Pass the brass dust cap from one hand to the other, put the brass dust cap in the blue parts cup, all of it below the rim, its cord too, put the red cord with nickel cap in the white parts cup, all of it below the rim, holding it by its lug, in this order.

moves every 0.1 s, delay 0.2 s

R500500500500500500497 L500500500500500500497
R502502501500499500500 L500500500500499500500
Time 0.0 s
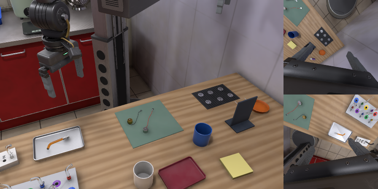C539 R444607393500600500450500413110e405506430 L579575474500600500550500587110e567489540

R506505503500497500487 L500499499500497501489
R515512507500494500500 L500498497499492502500
R523520510500491500488 L500497495499488503489
R531527512500489500500 L501497493499484504500
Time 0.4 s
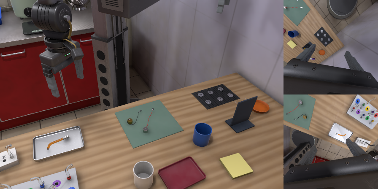C539 R447609394500600500454500411097e406508428 L579574473499600500545501589097e567489540

R535531513500487500488 L501497492499482504488
R536534514500486500500 L500496491499481505500
R536535515500486500488 L500496491499482505489
R536535515500486500500 L500496492499481505500
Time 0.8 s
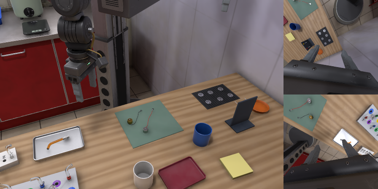C539 R459620398500600500468500405073e410516420 L579573471494600498525504597073e569491539

R535535515500486500489 L500496492498481504489
R535536514500487500500 L501495492498481504500
R535537514499487500492 L500495492499481505490
R532535513499488500500 L500496492499482505500
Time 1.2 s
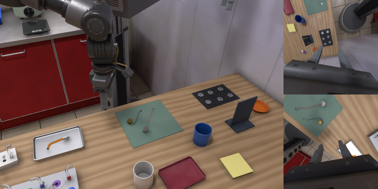C539 R475637405500600501490500401049e420543406 L579571467488599493494507600051e573495539

R529533512500488500497e525556494 L500496492499483504497
R523525509500491500500e522536496 L501497494499487503500
R515516507499494500500e516521498 L500498496499492502500
R507509505e508510499 L500499499499495501500
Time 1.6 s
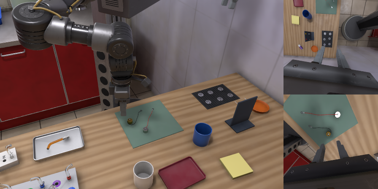C539 R487650409500600500506500400038e430566403 L579570463485598488471507595038e575497538

R503503502500499500500
hold
hold
R500501500
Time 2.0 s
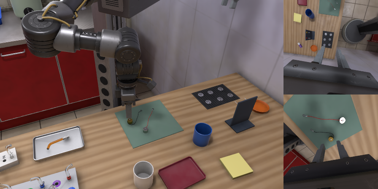C539 R489652410500600500509500400038e432569402 L579569463484598487467507594038e576497538

R501505500 L500499500
R501511500500500500496
R502517500500500499500e503503500
R502520500500500499495e504504500
R502518499e504504500
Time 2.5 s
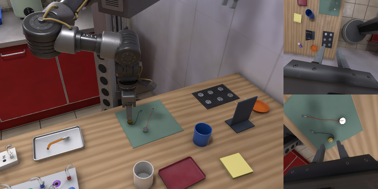C539 R489655410500600500509500400038e433571402 L579569463484598487467507594038e576497538

R501514500
R500508500
hold
hold
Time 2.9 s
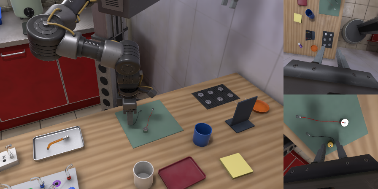C539 R490662410501600500509500400033e434572402 L579569463484598487467507594038e576497538

hold
R500500501500500500467
hold
hold
hold
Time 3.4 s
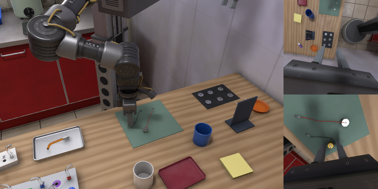C539 R490663410501600500509500400028e434573402 L579569463484598487467507594038e576497538

hold
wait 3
R500497500
R500494500
R501487500501499498500
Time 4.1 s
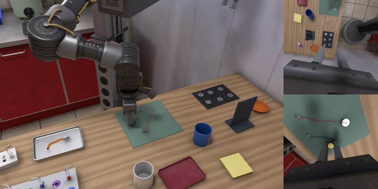C539 R490663410501600500509500400019e434572402 L579569463484598487467507594038e576497538

R502481501502497497500
R504472503504496495500
R507466504505495493500
R511459505506493491500
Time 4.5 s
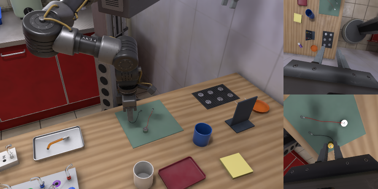C539 R491655411505600503512502401019e431567402 L579569463484598487467507594038e576497538

R515455506507491489500
R520453509508490487500
R526454511509489486500
R531456513510489486500
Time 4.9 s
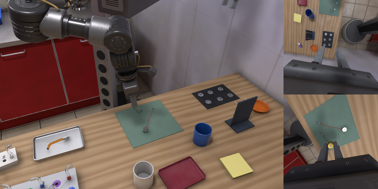C539 R497637413519597513524508403019e425555403 L579569463484598487467507594038e576497538

R536458514510489486500
R540461515509489486500
R543463517509489486500
R545464518509489486500
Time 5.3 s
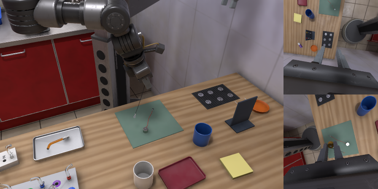C539 R511620419534589529541514410019e427554402 L579569463484598487467507594038e576497538

R546464518509490486500
R546465519509490486500 L500500499500498501500
R547465519509489486500e536512492 L500499498500495501500
R547465519509489486500e538510493 L500498495500491502500
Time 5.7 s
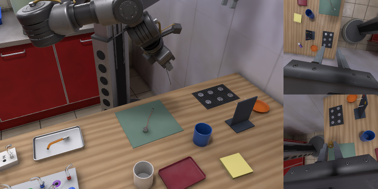C539 R529605426545577546557515419019e438563399 L579569463484598487466507594038e576497538

R546464518509490487500e541509494 L500497493499487503500
R545465518509490487500e540506496 L500497491499484504500
R545464518509489486500e541502497 L500495490499482505500
R544465518509490486500e540502499 L500496490499481505500
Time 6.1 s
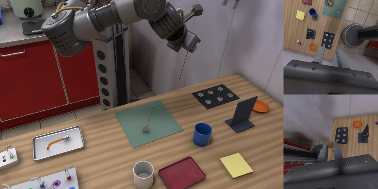C539 R549590433549561562572512431019e455566397 L579568460483597483450506586038e577499538

R542467517508491487500e543504501 L500496490498481504500
R537470515507492488500 L500495490498481504500
R531474513506493490500 L500495490499482504500
R524480511505494492500 L500496491499483504500
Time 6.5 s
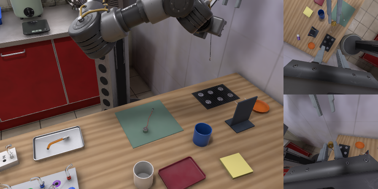C539 R566577440549544575582505443019e472567397 L579566455482595476428504569038e578502537

R518485508504496494500 L499496491499485504500
R511490505503497496500 L500497494499489503500
R507494503 L500498497500493502500
R503497501 L500499499
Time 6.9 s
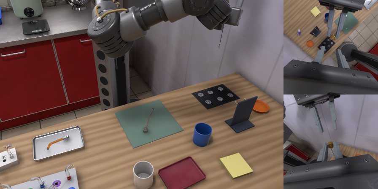C539 R574570443547535581586500449019e482567398 L579565452482594472415500553038e579504536

L500500499500499500500
L500500500
hold
hold
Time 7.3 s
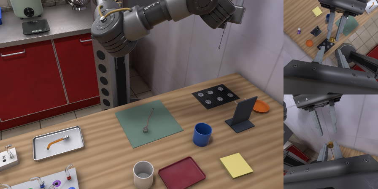C539 R575569443547534581586500450019e483566398 L579565451483594471413499550038e578504535

hold
hold
hold
hold
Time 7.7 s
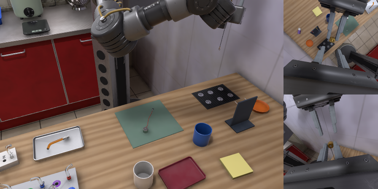C539 R575569443547535581586500450019e483566398 L579565451483594471413499550038e579504536

hold
hold
hold
hold
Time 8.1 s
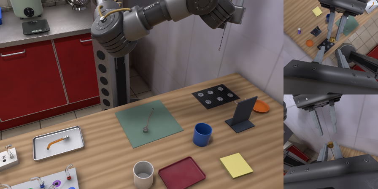C539 R575569443547535581586500450019e483566398 L579565451483594471413499550038e579504536

hold
hold
hold
hold
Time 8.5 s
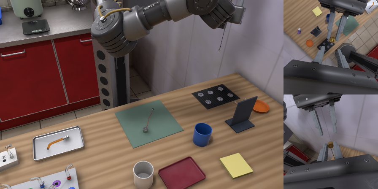C539 R575569443547535581586500450019e483566398 L579565451483594471413500550038e579504536

hold
hold
hold
hold
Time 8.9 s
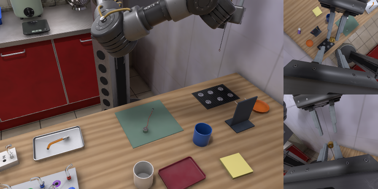C539 R575569443547535581586500450019e483566398 L579565451483594471413499550038e579504536

hold
hold
hold
hold
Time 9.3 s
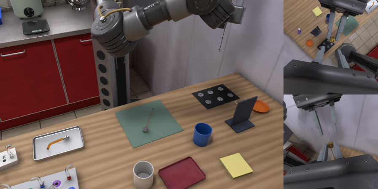C539 R575569443547535581586500450019e483566398 L579565451483594471413499550038e579504536

hold
hold
hold
hold
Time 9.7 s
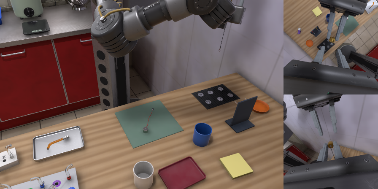C539 R575569443547535581586500450019e483566398 L579565451483594471413499550038e579504536

hold
L498503497499500500500
L496507494499500500496
L494511490
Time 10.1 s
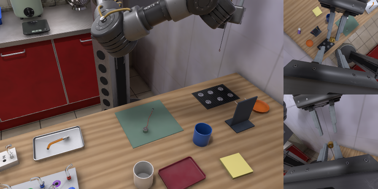C539 R575569443547535581586500450019e483566398 L579565451483594471413500550038e579504535

L494513487499500500495
L494512489
L496509492
L498505496
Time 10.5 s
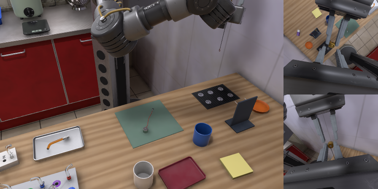C539 R575569443547534581586500450019e483566398 L576570446483594470413500550033e577508532

hold
hold
hold
L500500500500500500467
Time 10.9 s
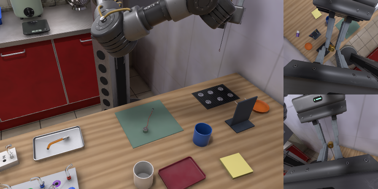C539 R575569443547535581586500450019e483566398 L576571445483594470414500550033e576509531

hold
hold
hold
hold
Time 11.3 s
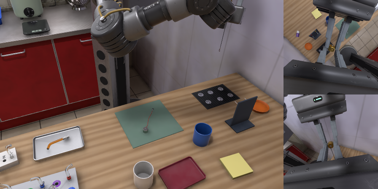C539 R575569443547535581586500449019e483566398 L576571445483594470414500550019e576509531

hold
hold
hold
R500500501500500500513
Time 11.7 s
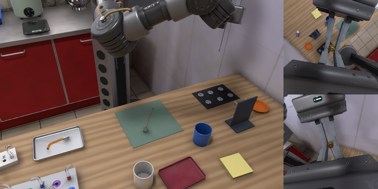C539 R575569443547535581586500449019e483566398 L576571445483594470414500550018e576509531

hold
hold
hold
hold
hold
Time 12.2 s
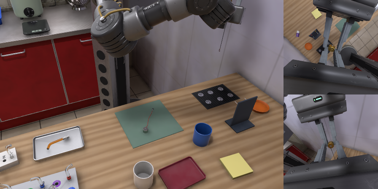C539 R575569443547534581586500449032e483567398 L576571445483594470414500550018e576509531

R498499498
R496497493
R492494485500501500505
R487492475499502501500
R483496470498504502509e478484495
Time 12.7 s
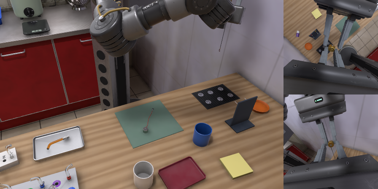C539 R573568440548534581586500449032e481565398 L576572445483594470413500550018e576509531

R484505469497506502500
R486519472497507503505
R487532472497508504500
R488541473497509504507
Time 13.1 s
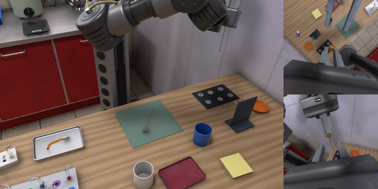C539 R567570428553539576582501443046e472561396 L576571445483594470414500550018e576509531

R489545472496511504500 L500500500
R488546472495511505506
R488546473495512505500
R488547474495512505506
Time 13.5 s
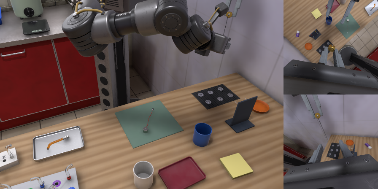C539 R562588416560546566573503432059e462565396 L576572445483594470413500550018e576509531

R489546474495511505500
R489546474496510504505
R489547474496509504500
R488548474496508504504
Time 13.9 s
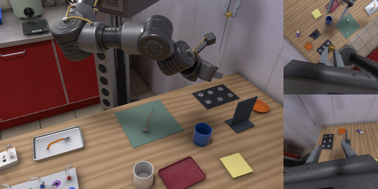C539 R557607406566553553561502421070e454570397 L576571445483594470413500550018e576509531

R488548474497508504500
R489547475497508503504
R489547476497508503500
R489545477497507503503
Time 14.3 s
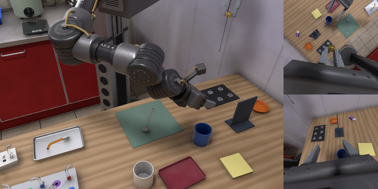C539 R553625396568559544553502415078e452573398 L576571445483594470413500550018e576509531

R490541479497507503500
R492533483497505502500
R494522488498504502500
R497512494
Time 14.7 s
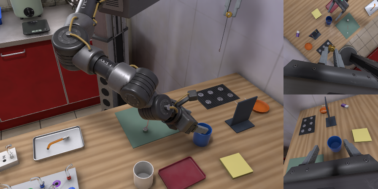C539 R548644386570563534544500410081e452580400 L576572445483594470413500550018e576509531

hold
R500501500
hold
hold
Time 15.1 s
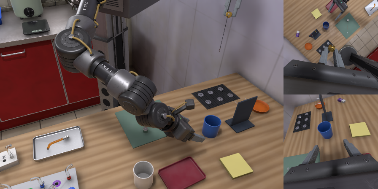C539 R547648384570564533542500409081e453581401 L576572445483594470413500550018e576509531

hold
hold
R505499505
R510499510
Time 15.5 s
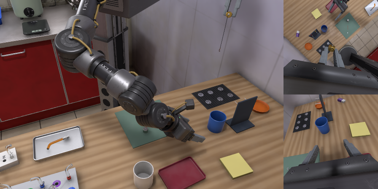C539 R547648384570564533542500409081e453581401 L576572445483594470413500550018e576509531

R519499519e505502500
R527499526500500500497
R533499531
R533502531
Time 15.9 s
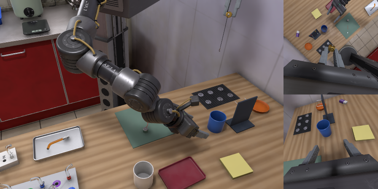C539 R554647391570564533542500409081e455582401 L576572445483594470414500550018e576509531

R530509525
R527516518
R523520513
R521520511
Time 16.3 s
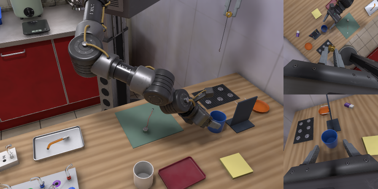C539 R567651402570564533542500409078e463588403 L576571445483594470413500550018e576509531

R516515508499500500500
R512510506
R507505503
R503503502
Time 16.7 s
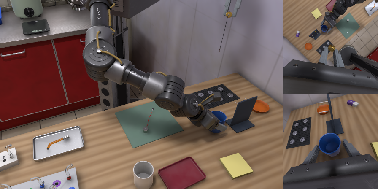C539 R574657405569564533543500410078e471593405 L576572445483594470414500550018e576509531

hold
hold
hold
R500499500500500500495
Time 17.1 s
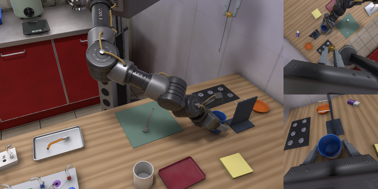C539 R575658405570564532542500409078e471593405 L576572445483594470413500550018e576509531

hold
hold
R500500500500500500495
hold
R500500500500500500495
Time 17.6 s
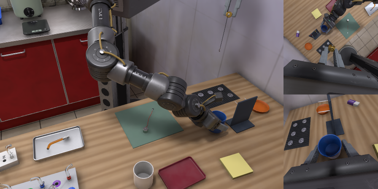C539 R575658405570564532542500409068e471593405 L576572445483594470413500550018e576509531

hold
R500500501500500500495
hold
R500500501500500500495
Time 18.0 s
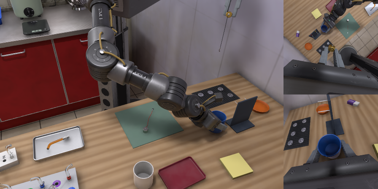C539 R575658405570564532542500409059e471593405 L576572445483594470413500550018e576509531

R500500500
R500500500500500500495
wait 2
R500494500
R500488500
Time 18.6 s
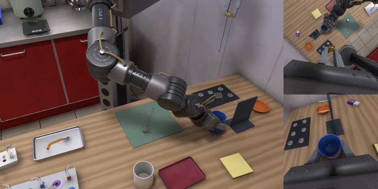C539 R575658405570564532542500409058e471593405 L576572445483594470413500550018e576509531

R499481501
R498477503
R497468506
R497459511
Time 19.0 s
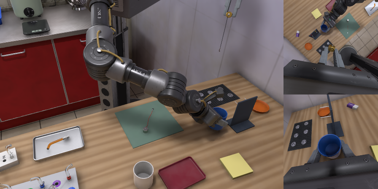C539 R575651406570564532542500409058e469590404 L576572445483594470414500550018e576509531

R497455520
R499456528
R500461536
R502465540
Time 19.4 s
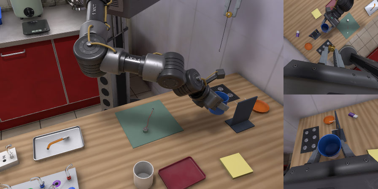C539 R574634413570564532542500409058e464585401 L576572445483594470414500550018e576509531

R503470544
R504471545e509494498
R503475542
R503478537
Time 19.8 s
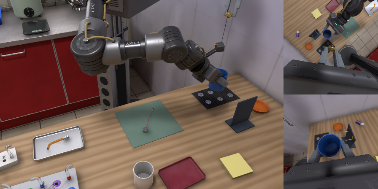C539 R575621430570564532542500409058e466582400 L576572445483594470414500550018e576509531

R502484527
R501489517
R500495508
R500498503
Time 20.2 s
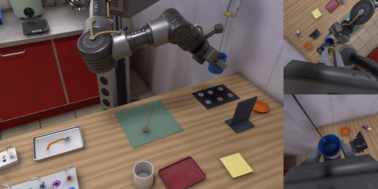C539 R576614442570564532542500409058e470581400 L576571445483594470414500550018e576509531

hold
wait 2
R500493500
R500485500
R500474500
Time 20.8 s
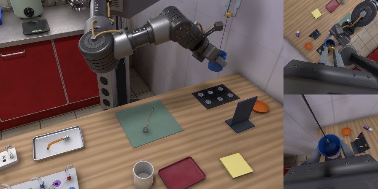C539 R576614443569564532542500409058e471581400 L576572445483594470413500550018e576509531

R500466500
R500464500
R500467501
R501474502
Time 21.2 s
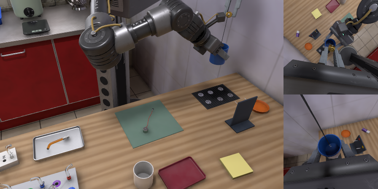C539 R576602443570564532542500409058e473574398 L576572445483594470413500550018e576509531

R502479503
R505476506
R507470509
R507468509
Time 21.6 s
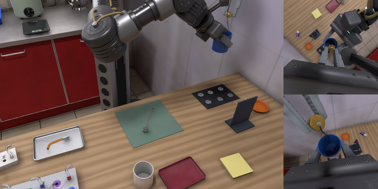C539 R576592443570564532542500409058e478569398 L576572445483594470413500550018e576509531

R505470507e513475499
R503475505e506474498
R501481503e504480499
R500490501e503492500
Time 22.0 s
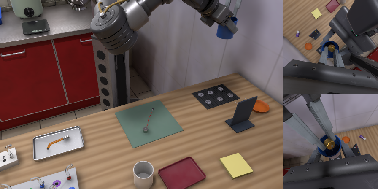C539 R579581446569564532542500409058e483562398 L576572445483594470413500550018e576509531

R500496501e502495500 L500500500500500500510
Re501498500 L500500500500500500506
hold
R500499500
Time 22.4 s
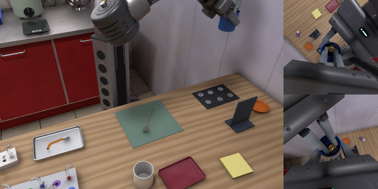C539 R579575447569564532542500409058e484557397 L576572445483594470414500550020e576509531

hold
hold
hold
hold
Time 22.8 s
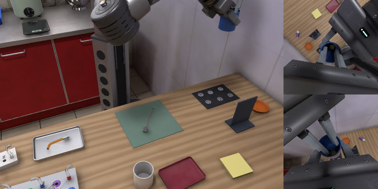C539 R579575447569564532542500409058e484557397 L576571445483594470413500550024e576509531

hold
hold
hold
hold
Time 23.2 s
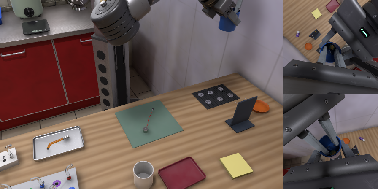C539 R579575447569564532542500409058e484557397 L576571445483594470413500550024e576509531

hold
hold
hold
R500501500
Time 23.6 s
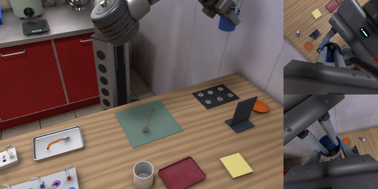C539 R579575447569564532542500409058e484557397 L576571445483594470413500550024e576509531

R499506499
R499513498
R498523497
R497533494
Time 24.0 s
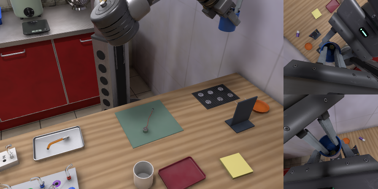C539 R579577447569564532542500409058e483559397 L576571445483594470413500550024e576509531

R496541488
R495546480
R494545472
R494543466 L500500501500500500512
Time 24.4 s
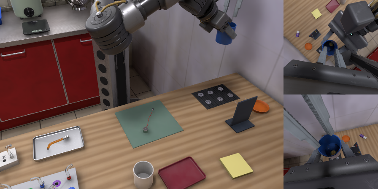C539 R578591443569564533543500410058e476568397 L576571445483594470413500550024e576509531

R495540464
R496540463500501500504 L500500501500500500524
R496539463
R495539463 L500500500500500500520
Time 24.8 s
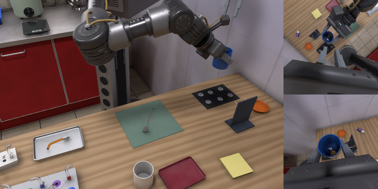C539 R576607431569564533543500410058e468573398 L576572445483594470413500550025e576509531

R496540465
R497543467
R499546472e504512504
R500549478
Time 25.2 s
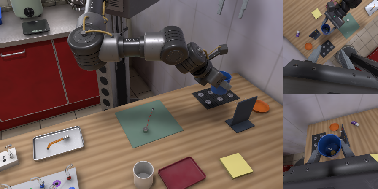C539 R574626414570564533542500409058e464580400 L576572445483594470413500550060e576509531

R502547486
R503544492
R504532496 L500499501
R502520499
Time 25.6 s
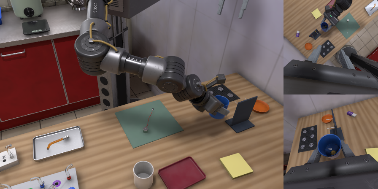C539 R574646406570564533542500409058e468587402 L576572445483594470413500550060e576509531

R501509501
hold
hold
R500499500
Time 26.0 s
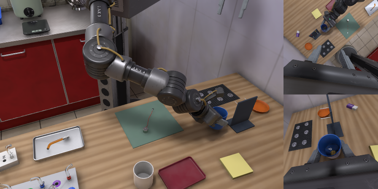C539 R575653405570564532542500409058e470589403 L576571445483594470413500550060e576509531

L500500500
R500502500
R500506500
R500509500499500500500
R500510500
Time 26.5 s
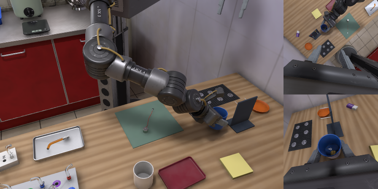C539 R575654405570564532542500409058e470589403 L576571445483594470413500550060e576509531

R500509501
R501506501
R501502501500500500520
R500500500
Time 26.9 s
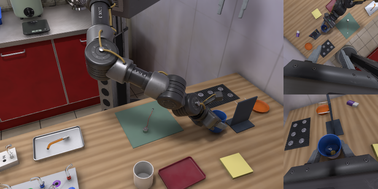C539 R575658405570564532542499409058e471591404 L576571445483594470413500550060e576509531

hold
hold
hold
hold
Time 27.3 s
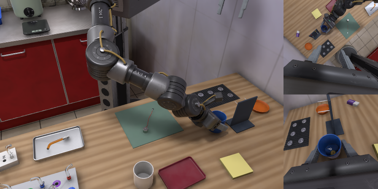C539 R575658405570564532542499409077e471591405 L576571445483594470413500550060e576509531

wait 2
R497494499
R493486497
R487474494500499500500
R482465492499498501493
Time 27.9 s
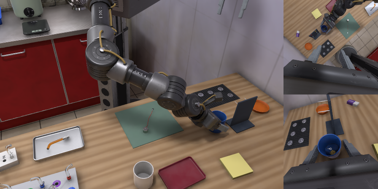C539 R574657405570564532542499409078e469590404 L576572445483594470413500550060e576509531

R481465493495494504500
R482472497491489507487
R480480503488487509500
R475488508488486510494
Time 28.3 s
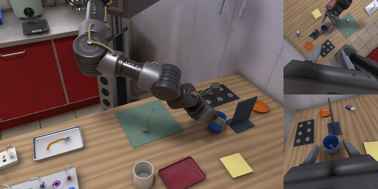C539 R567644402566568532547497412069e464580400 L576571445483594470414500550060e576509531

R469495513488486510500
R466500516488486509494
R469502516488486509500
R472504513488486510494
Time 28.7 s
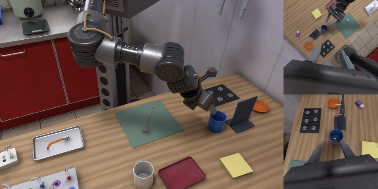C539 R556639406550581530564490424053e462573398 L576572445483594470413500550060e576509531

R476505512488487510500e504490498
R475508512488487510494
R473509513489487509500
R471510514489486509494e504496499
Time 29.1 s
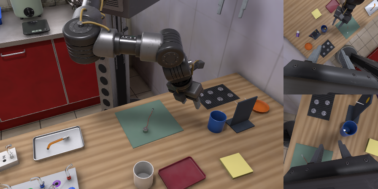C539 R545641411533592523578487439041e462570397 L576571445483594470413500550060e576509531

R469512514488486510500e505491498
R468514514488487510494e508489498
R467515516488487509500e510490499
R466517517488487509494e512492499
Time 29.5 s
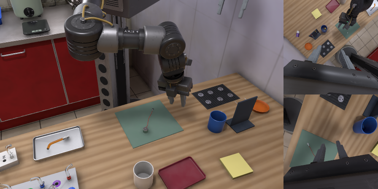C539 R532646417517598512590490458030e464567396 L576571445483594470413500550060e576509531

R467518516489488509500e515494499
R469517515491489508500e517495500
R476513511493491506500e515498501
R484509507495494504500e513500502
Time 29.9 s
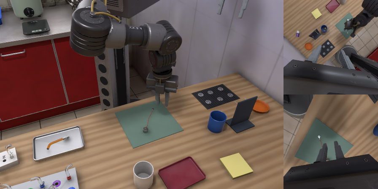C539 R519653423503600497597496476023e469564396 L576571445483594470413500550060e576509531

R493504504
R498501502
hold
hold
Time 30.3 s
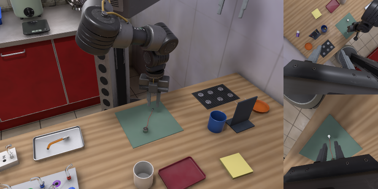C539 R513656426499600491599499483023e472564396 L576571445483594470413500550060e576509531

hold
R499504501500502501497
R499508501500505501495e506501501
R499513500500507500500
R499515500500508500500
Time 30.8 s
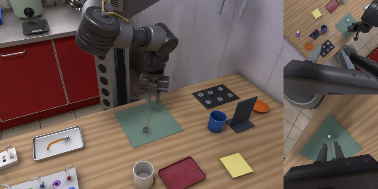C539 R513658426498600492598500481018e473564396 L576571445483594470413500550060e576509531

R498515501
R499512500500502500500
R500508500
hold
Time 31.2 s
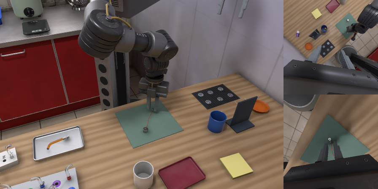C539 R512663426497600492596501473018e473567397 L576571445483594470413500550060e576509531

R500501501
R500501501500500500482
hold
hold
hold
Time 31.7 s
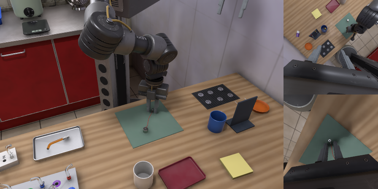C539 R512665426497600492596500472018e473568397 L576571445483594470413500550060e576509531

hold
hold
hold
hold
R499499499
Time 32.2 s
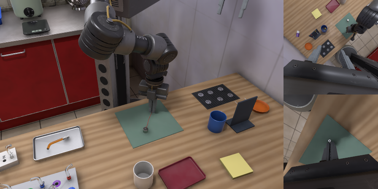C539 R512665426497600492596500472002e473568397 L576571445483594470413500550060e576509531

R499495498
R499489495
R498482492
R497476487e491476496
R495471481e487471496
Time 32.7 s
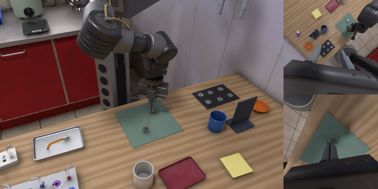C539 R512661424497600492596500472002e471565396 L576571445483594470413500550060e576509531

R494467473e479468496
R492464468e474471498
R491460466e472470499 Le500500500
R491459467e475472502
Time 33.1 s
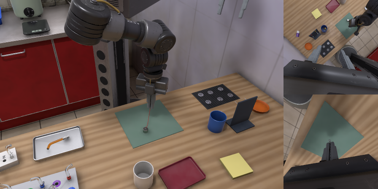C539 R509647414498600492596500472002e463553395 L576571445483594470413500550060e576509531

R493458468e479472503
R494458469e482477504
R495460468e484479504
R496463467e490482504
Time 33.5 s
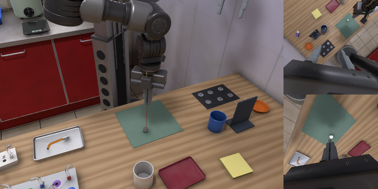C539 R506630401498600492596500472002e452542396 L576571445483594470413500550060e576509531

R498469464e494482503
R499474461e498487502
R499481454e503491501
R498488449e507494500
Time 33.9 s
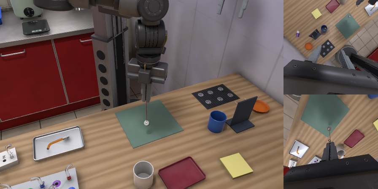C539 R505617386498600492596500472002e449535397 L576571445483594470413500550060e576509531

R498494446e514495499
R498498447e517495499
R498500452e520496499
R499500458498500500500e521498499
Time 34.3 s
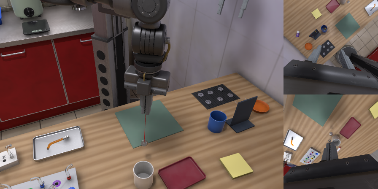C539 R504613364497600493596501472002e454532397 L576571445483594470413500550060e576509531

R500500467e520501499
R500500475
R500500484
R500500491
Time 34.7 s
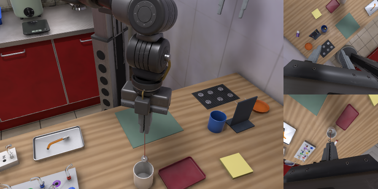C539 R503613350498600492596500472002e462532396 L576571445483594470413500550060e576509531

hold
hold
hold
R500500500
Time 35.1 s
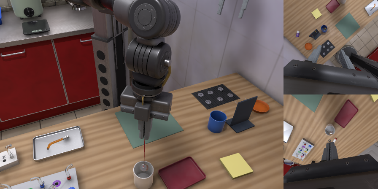C539 R503613347497600491596500472002e464532396 L576571445483594470413500550060e576509531

hold
hold
hold
hold
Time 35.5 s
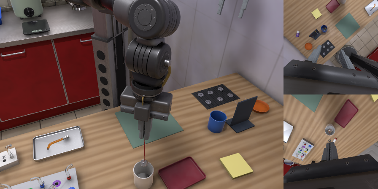C539 R503613347497600491596500472002e464532396 L576571445483594470413500550060e576509531

hold
hold
hold
hold
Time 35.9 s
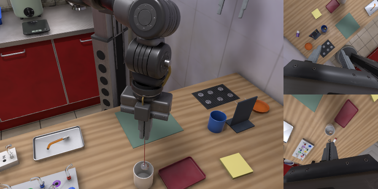C539 R503613347497600491596500472002e464532396 L576571445483594470413500550060e576509531

hold
hold
hold
hold
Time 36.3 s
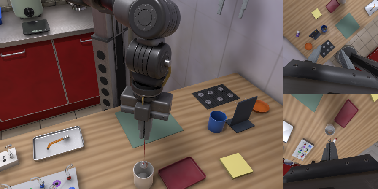C539 R503613347497600491596500472002e464532396 L576571445483594470413500550060e576509531

hold
hold
hold
hold
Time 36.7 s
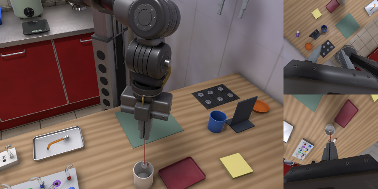C539 R503613347497600491596500472002e464532396 L576571445483594470413500550060e576509531

hold
hold
hold
hold
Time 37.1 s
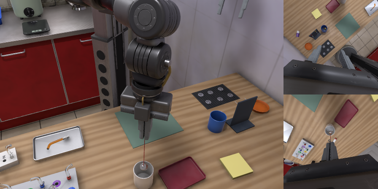C539 R503613347497600491596500472002e464532396 L576571445483594470413500550060e576509531

hold
hold
hold
hold
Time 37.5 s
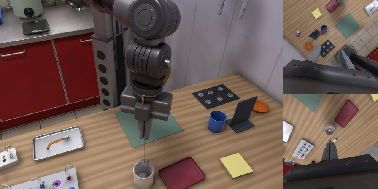C539 R503613347497600491596500472002e464532396 L576571445483594470413500550060e576509531

hold
hold
hold
hold
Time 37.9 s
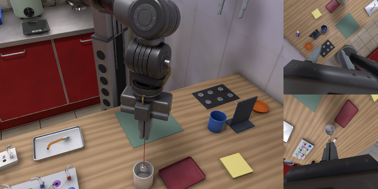C539 R503613347497600491596500472002e464532396 L576571445483594470413500550060e576509531

hold
hold
hold
hold
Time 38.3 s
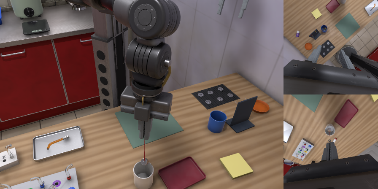C539 R503613347497600491596500472002e464532396 L576571445483594470413500550060e576509531

hold
hold
hold
hold
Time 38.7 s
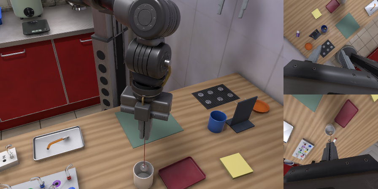C539 R503613347497600491596500472002e464532396 L576571445483594470413500550060e576509531

hold
hold
hold
hold
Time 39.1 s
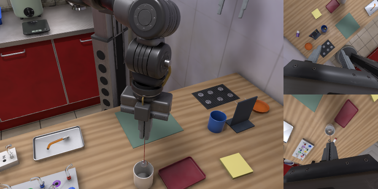C539 R503613347497600491596500472002e464532396 L576571445483594470413500550060e576509531

hold
hold
hold
hold
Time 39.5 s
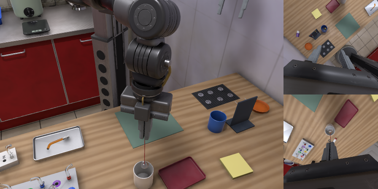C539 R503613347497600491596500472002e464532396 L576571445483594470413500550060e576509531

hold
hold
hold
hold
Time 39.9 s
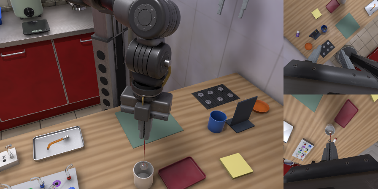C539 R503613347497600491596500472002e464532396 L576571445483594470413500550060e576509531

hold
hold
hold
hold
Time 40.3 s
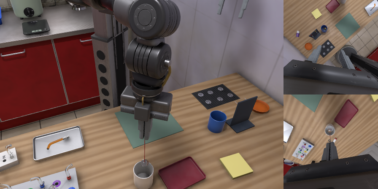C539 R503613347497600491596500472002e464532396 L576571445483594470413500550060e576509531

hold
hold
hold
hold
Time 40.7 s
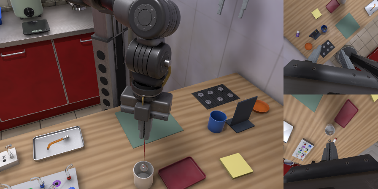C539 R503613347497600491596500472002e464532396 L576571445483594470413500550060e576509531

hold
hold
hold
hold
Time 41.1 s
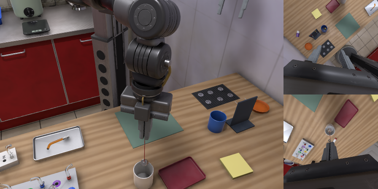C539 R503613347497600491596500472002e464532396 L576571445483594470413500550060e576509531

hold
hold
hold
hold
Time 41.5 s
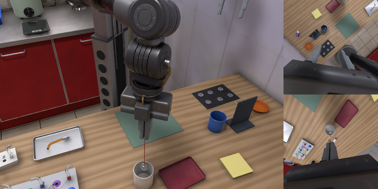C539 R503613347497600491596500472002e464532396 L576571445483594470413500550060e576509531

hold
hold
hold
hold
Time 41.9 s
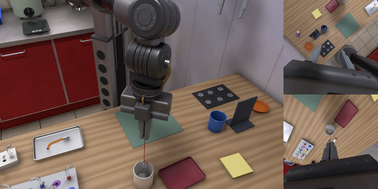C539 R503613347497600491596500472002e464532396 L576571445483594470413500550060e576509531

hold
hold
hold
hold
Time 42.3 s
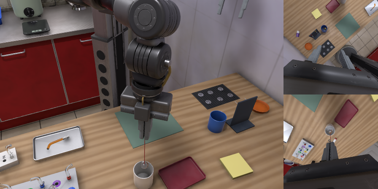C539 R503613347497600491596500472002e464532396 L576571445483594470413500550060e576509531

hold
hold
hold
hold
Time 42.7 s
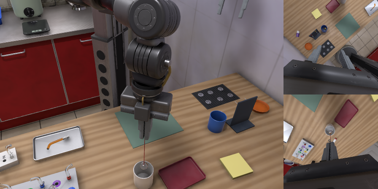C539 R503613347497600491596500472002e464532396 L576571445483594470413500550060e576509531

hold
hold
hold
hold
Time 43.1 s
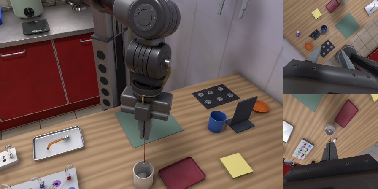C539 R503613347497600491596500472002e464532396 L576571445483594470413500550060e576509531

hold
hold
hold
hold
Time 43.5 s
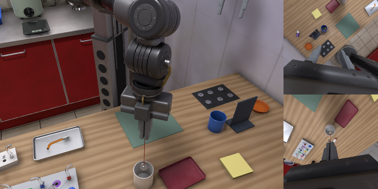C539 R503613347497600491596500472002e464532396 L576571445483594470413500550060e576509531

hold
hold
hold
hold
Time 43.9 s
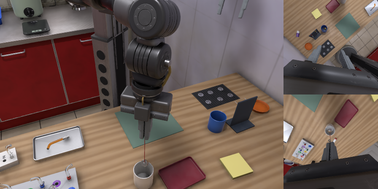C539 R503613347497600491596500472002e464532396 L576571445483594470413500550060e576509531

R499504501
R498511501
R498522500
R499530500
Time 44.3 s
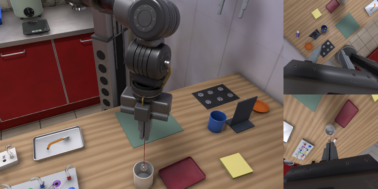C539 R503615347497600491596500472002e464533396 L576571445483594470413500550060e576509531

R500533500
R501532500
R500530500
R500528501
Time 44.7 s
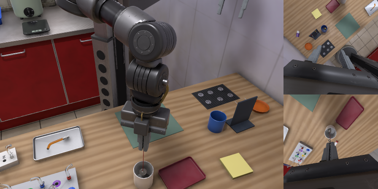C539 R503629347497600492596500472002e465540395 L576571445483594470413500550060e576509531

R500530501e503523499
R500531501
R499526500
R500517500
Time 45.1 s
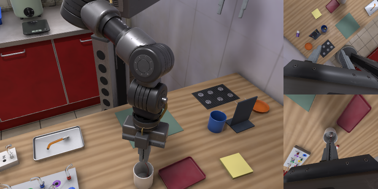C539 R503641347497600492596501472002e466548395 L576571445483594470413500550060e576509531

R500507500
R500502501
hold
hold
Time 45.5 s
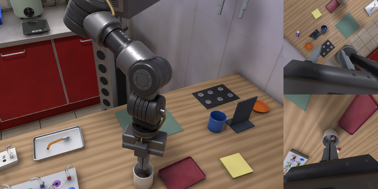C539 R503646347497600491596500472002e467551395 L576571445483594470413500550060e576509531

hold
hold
R500499500
hold
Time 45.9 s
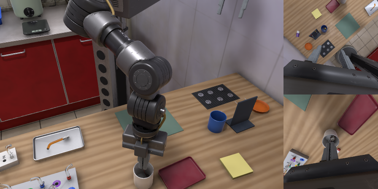C539 R503646347497600491596500472002e467551395 L576571445483594470413500550060e576509531

hold
R500505500
R500511500501500500500
R500519500
R500523499
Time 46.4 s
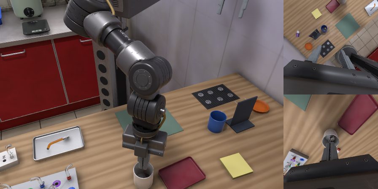C539 R503647347497600492596500472002e468552395 L576571445483594470413500550060e576509531

R500522499
R500515499
R500508500
R500503501500500500511
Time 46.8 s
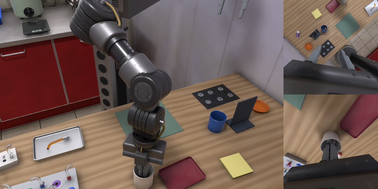C539 R503656347497600493596501472002e471557395 L576572445483594470413500550060e576509531

R500501501
hold
hold
hold
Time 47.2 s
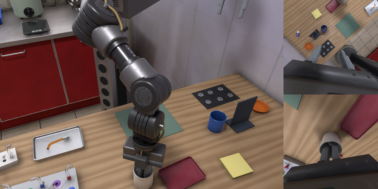C539 R503657347497600492596501472013e472558395 L576571445483594470413500550060e576509531

hold
hold
hold
R500498500
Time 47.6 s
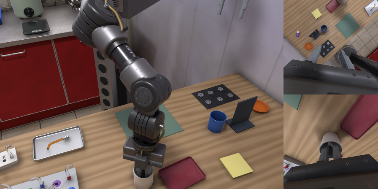C539 R503658347497600492596501472013e472558395 L576571445483594470413500550060e576509531

R500493501
R500485501499500500503
R500471502
R500460503500500500520
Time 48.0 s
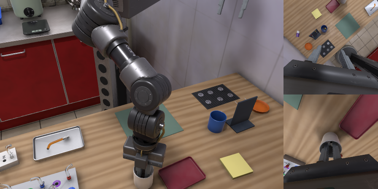C539 R503656347497600492596500472013e470556395 L576572445483594470413500550060e576509531

R498456509
R496460516500500500524
R492467525500500500500
R490475530501500500511
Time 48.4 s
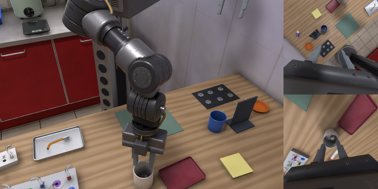C539 R502640349498600492596500472042e462547395 L576571445483594470413500550060e576509531

R491483527
R494490519
R498496509
hold
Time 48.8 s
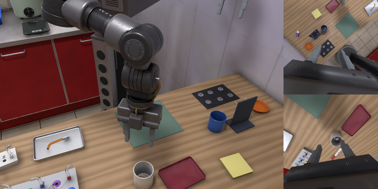C539 R499631360498600492596500472060e451544396 L576571445483594470414500550060e576509531

hold
R500500501500500500500
hold
hold
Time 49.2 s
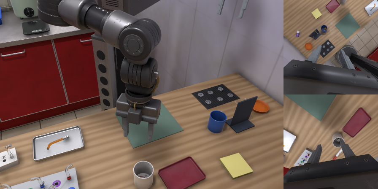C539 R499630361498600492596500472060e450544396 L576572445483594470413500550060e576509531

hold
hold
hold
hold
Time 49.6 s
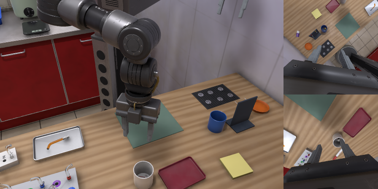C539 R498630361498600492596500472060e450544396 L576571445483594470413500550060e576509531

hold
hold
hold
hold
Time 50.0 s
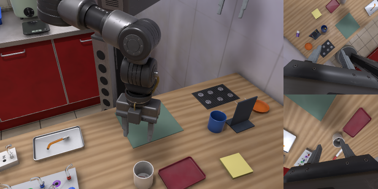C539 R498630361498600492596500472060e450544396 L576571445483594470413500550060e576509531

hold
hold
hold
hold
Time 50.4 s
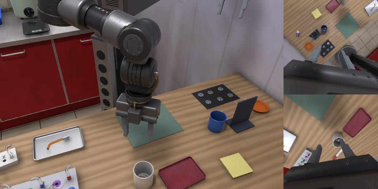C539 R498630361498600492596500472060e450544396 L576571445483594470413500550060e576509531

done
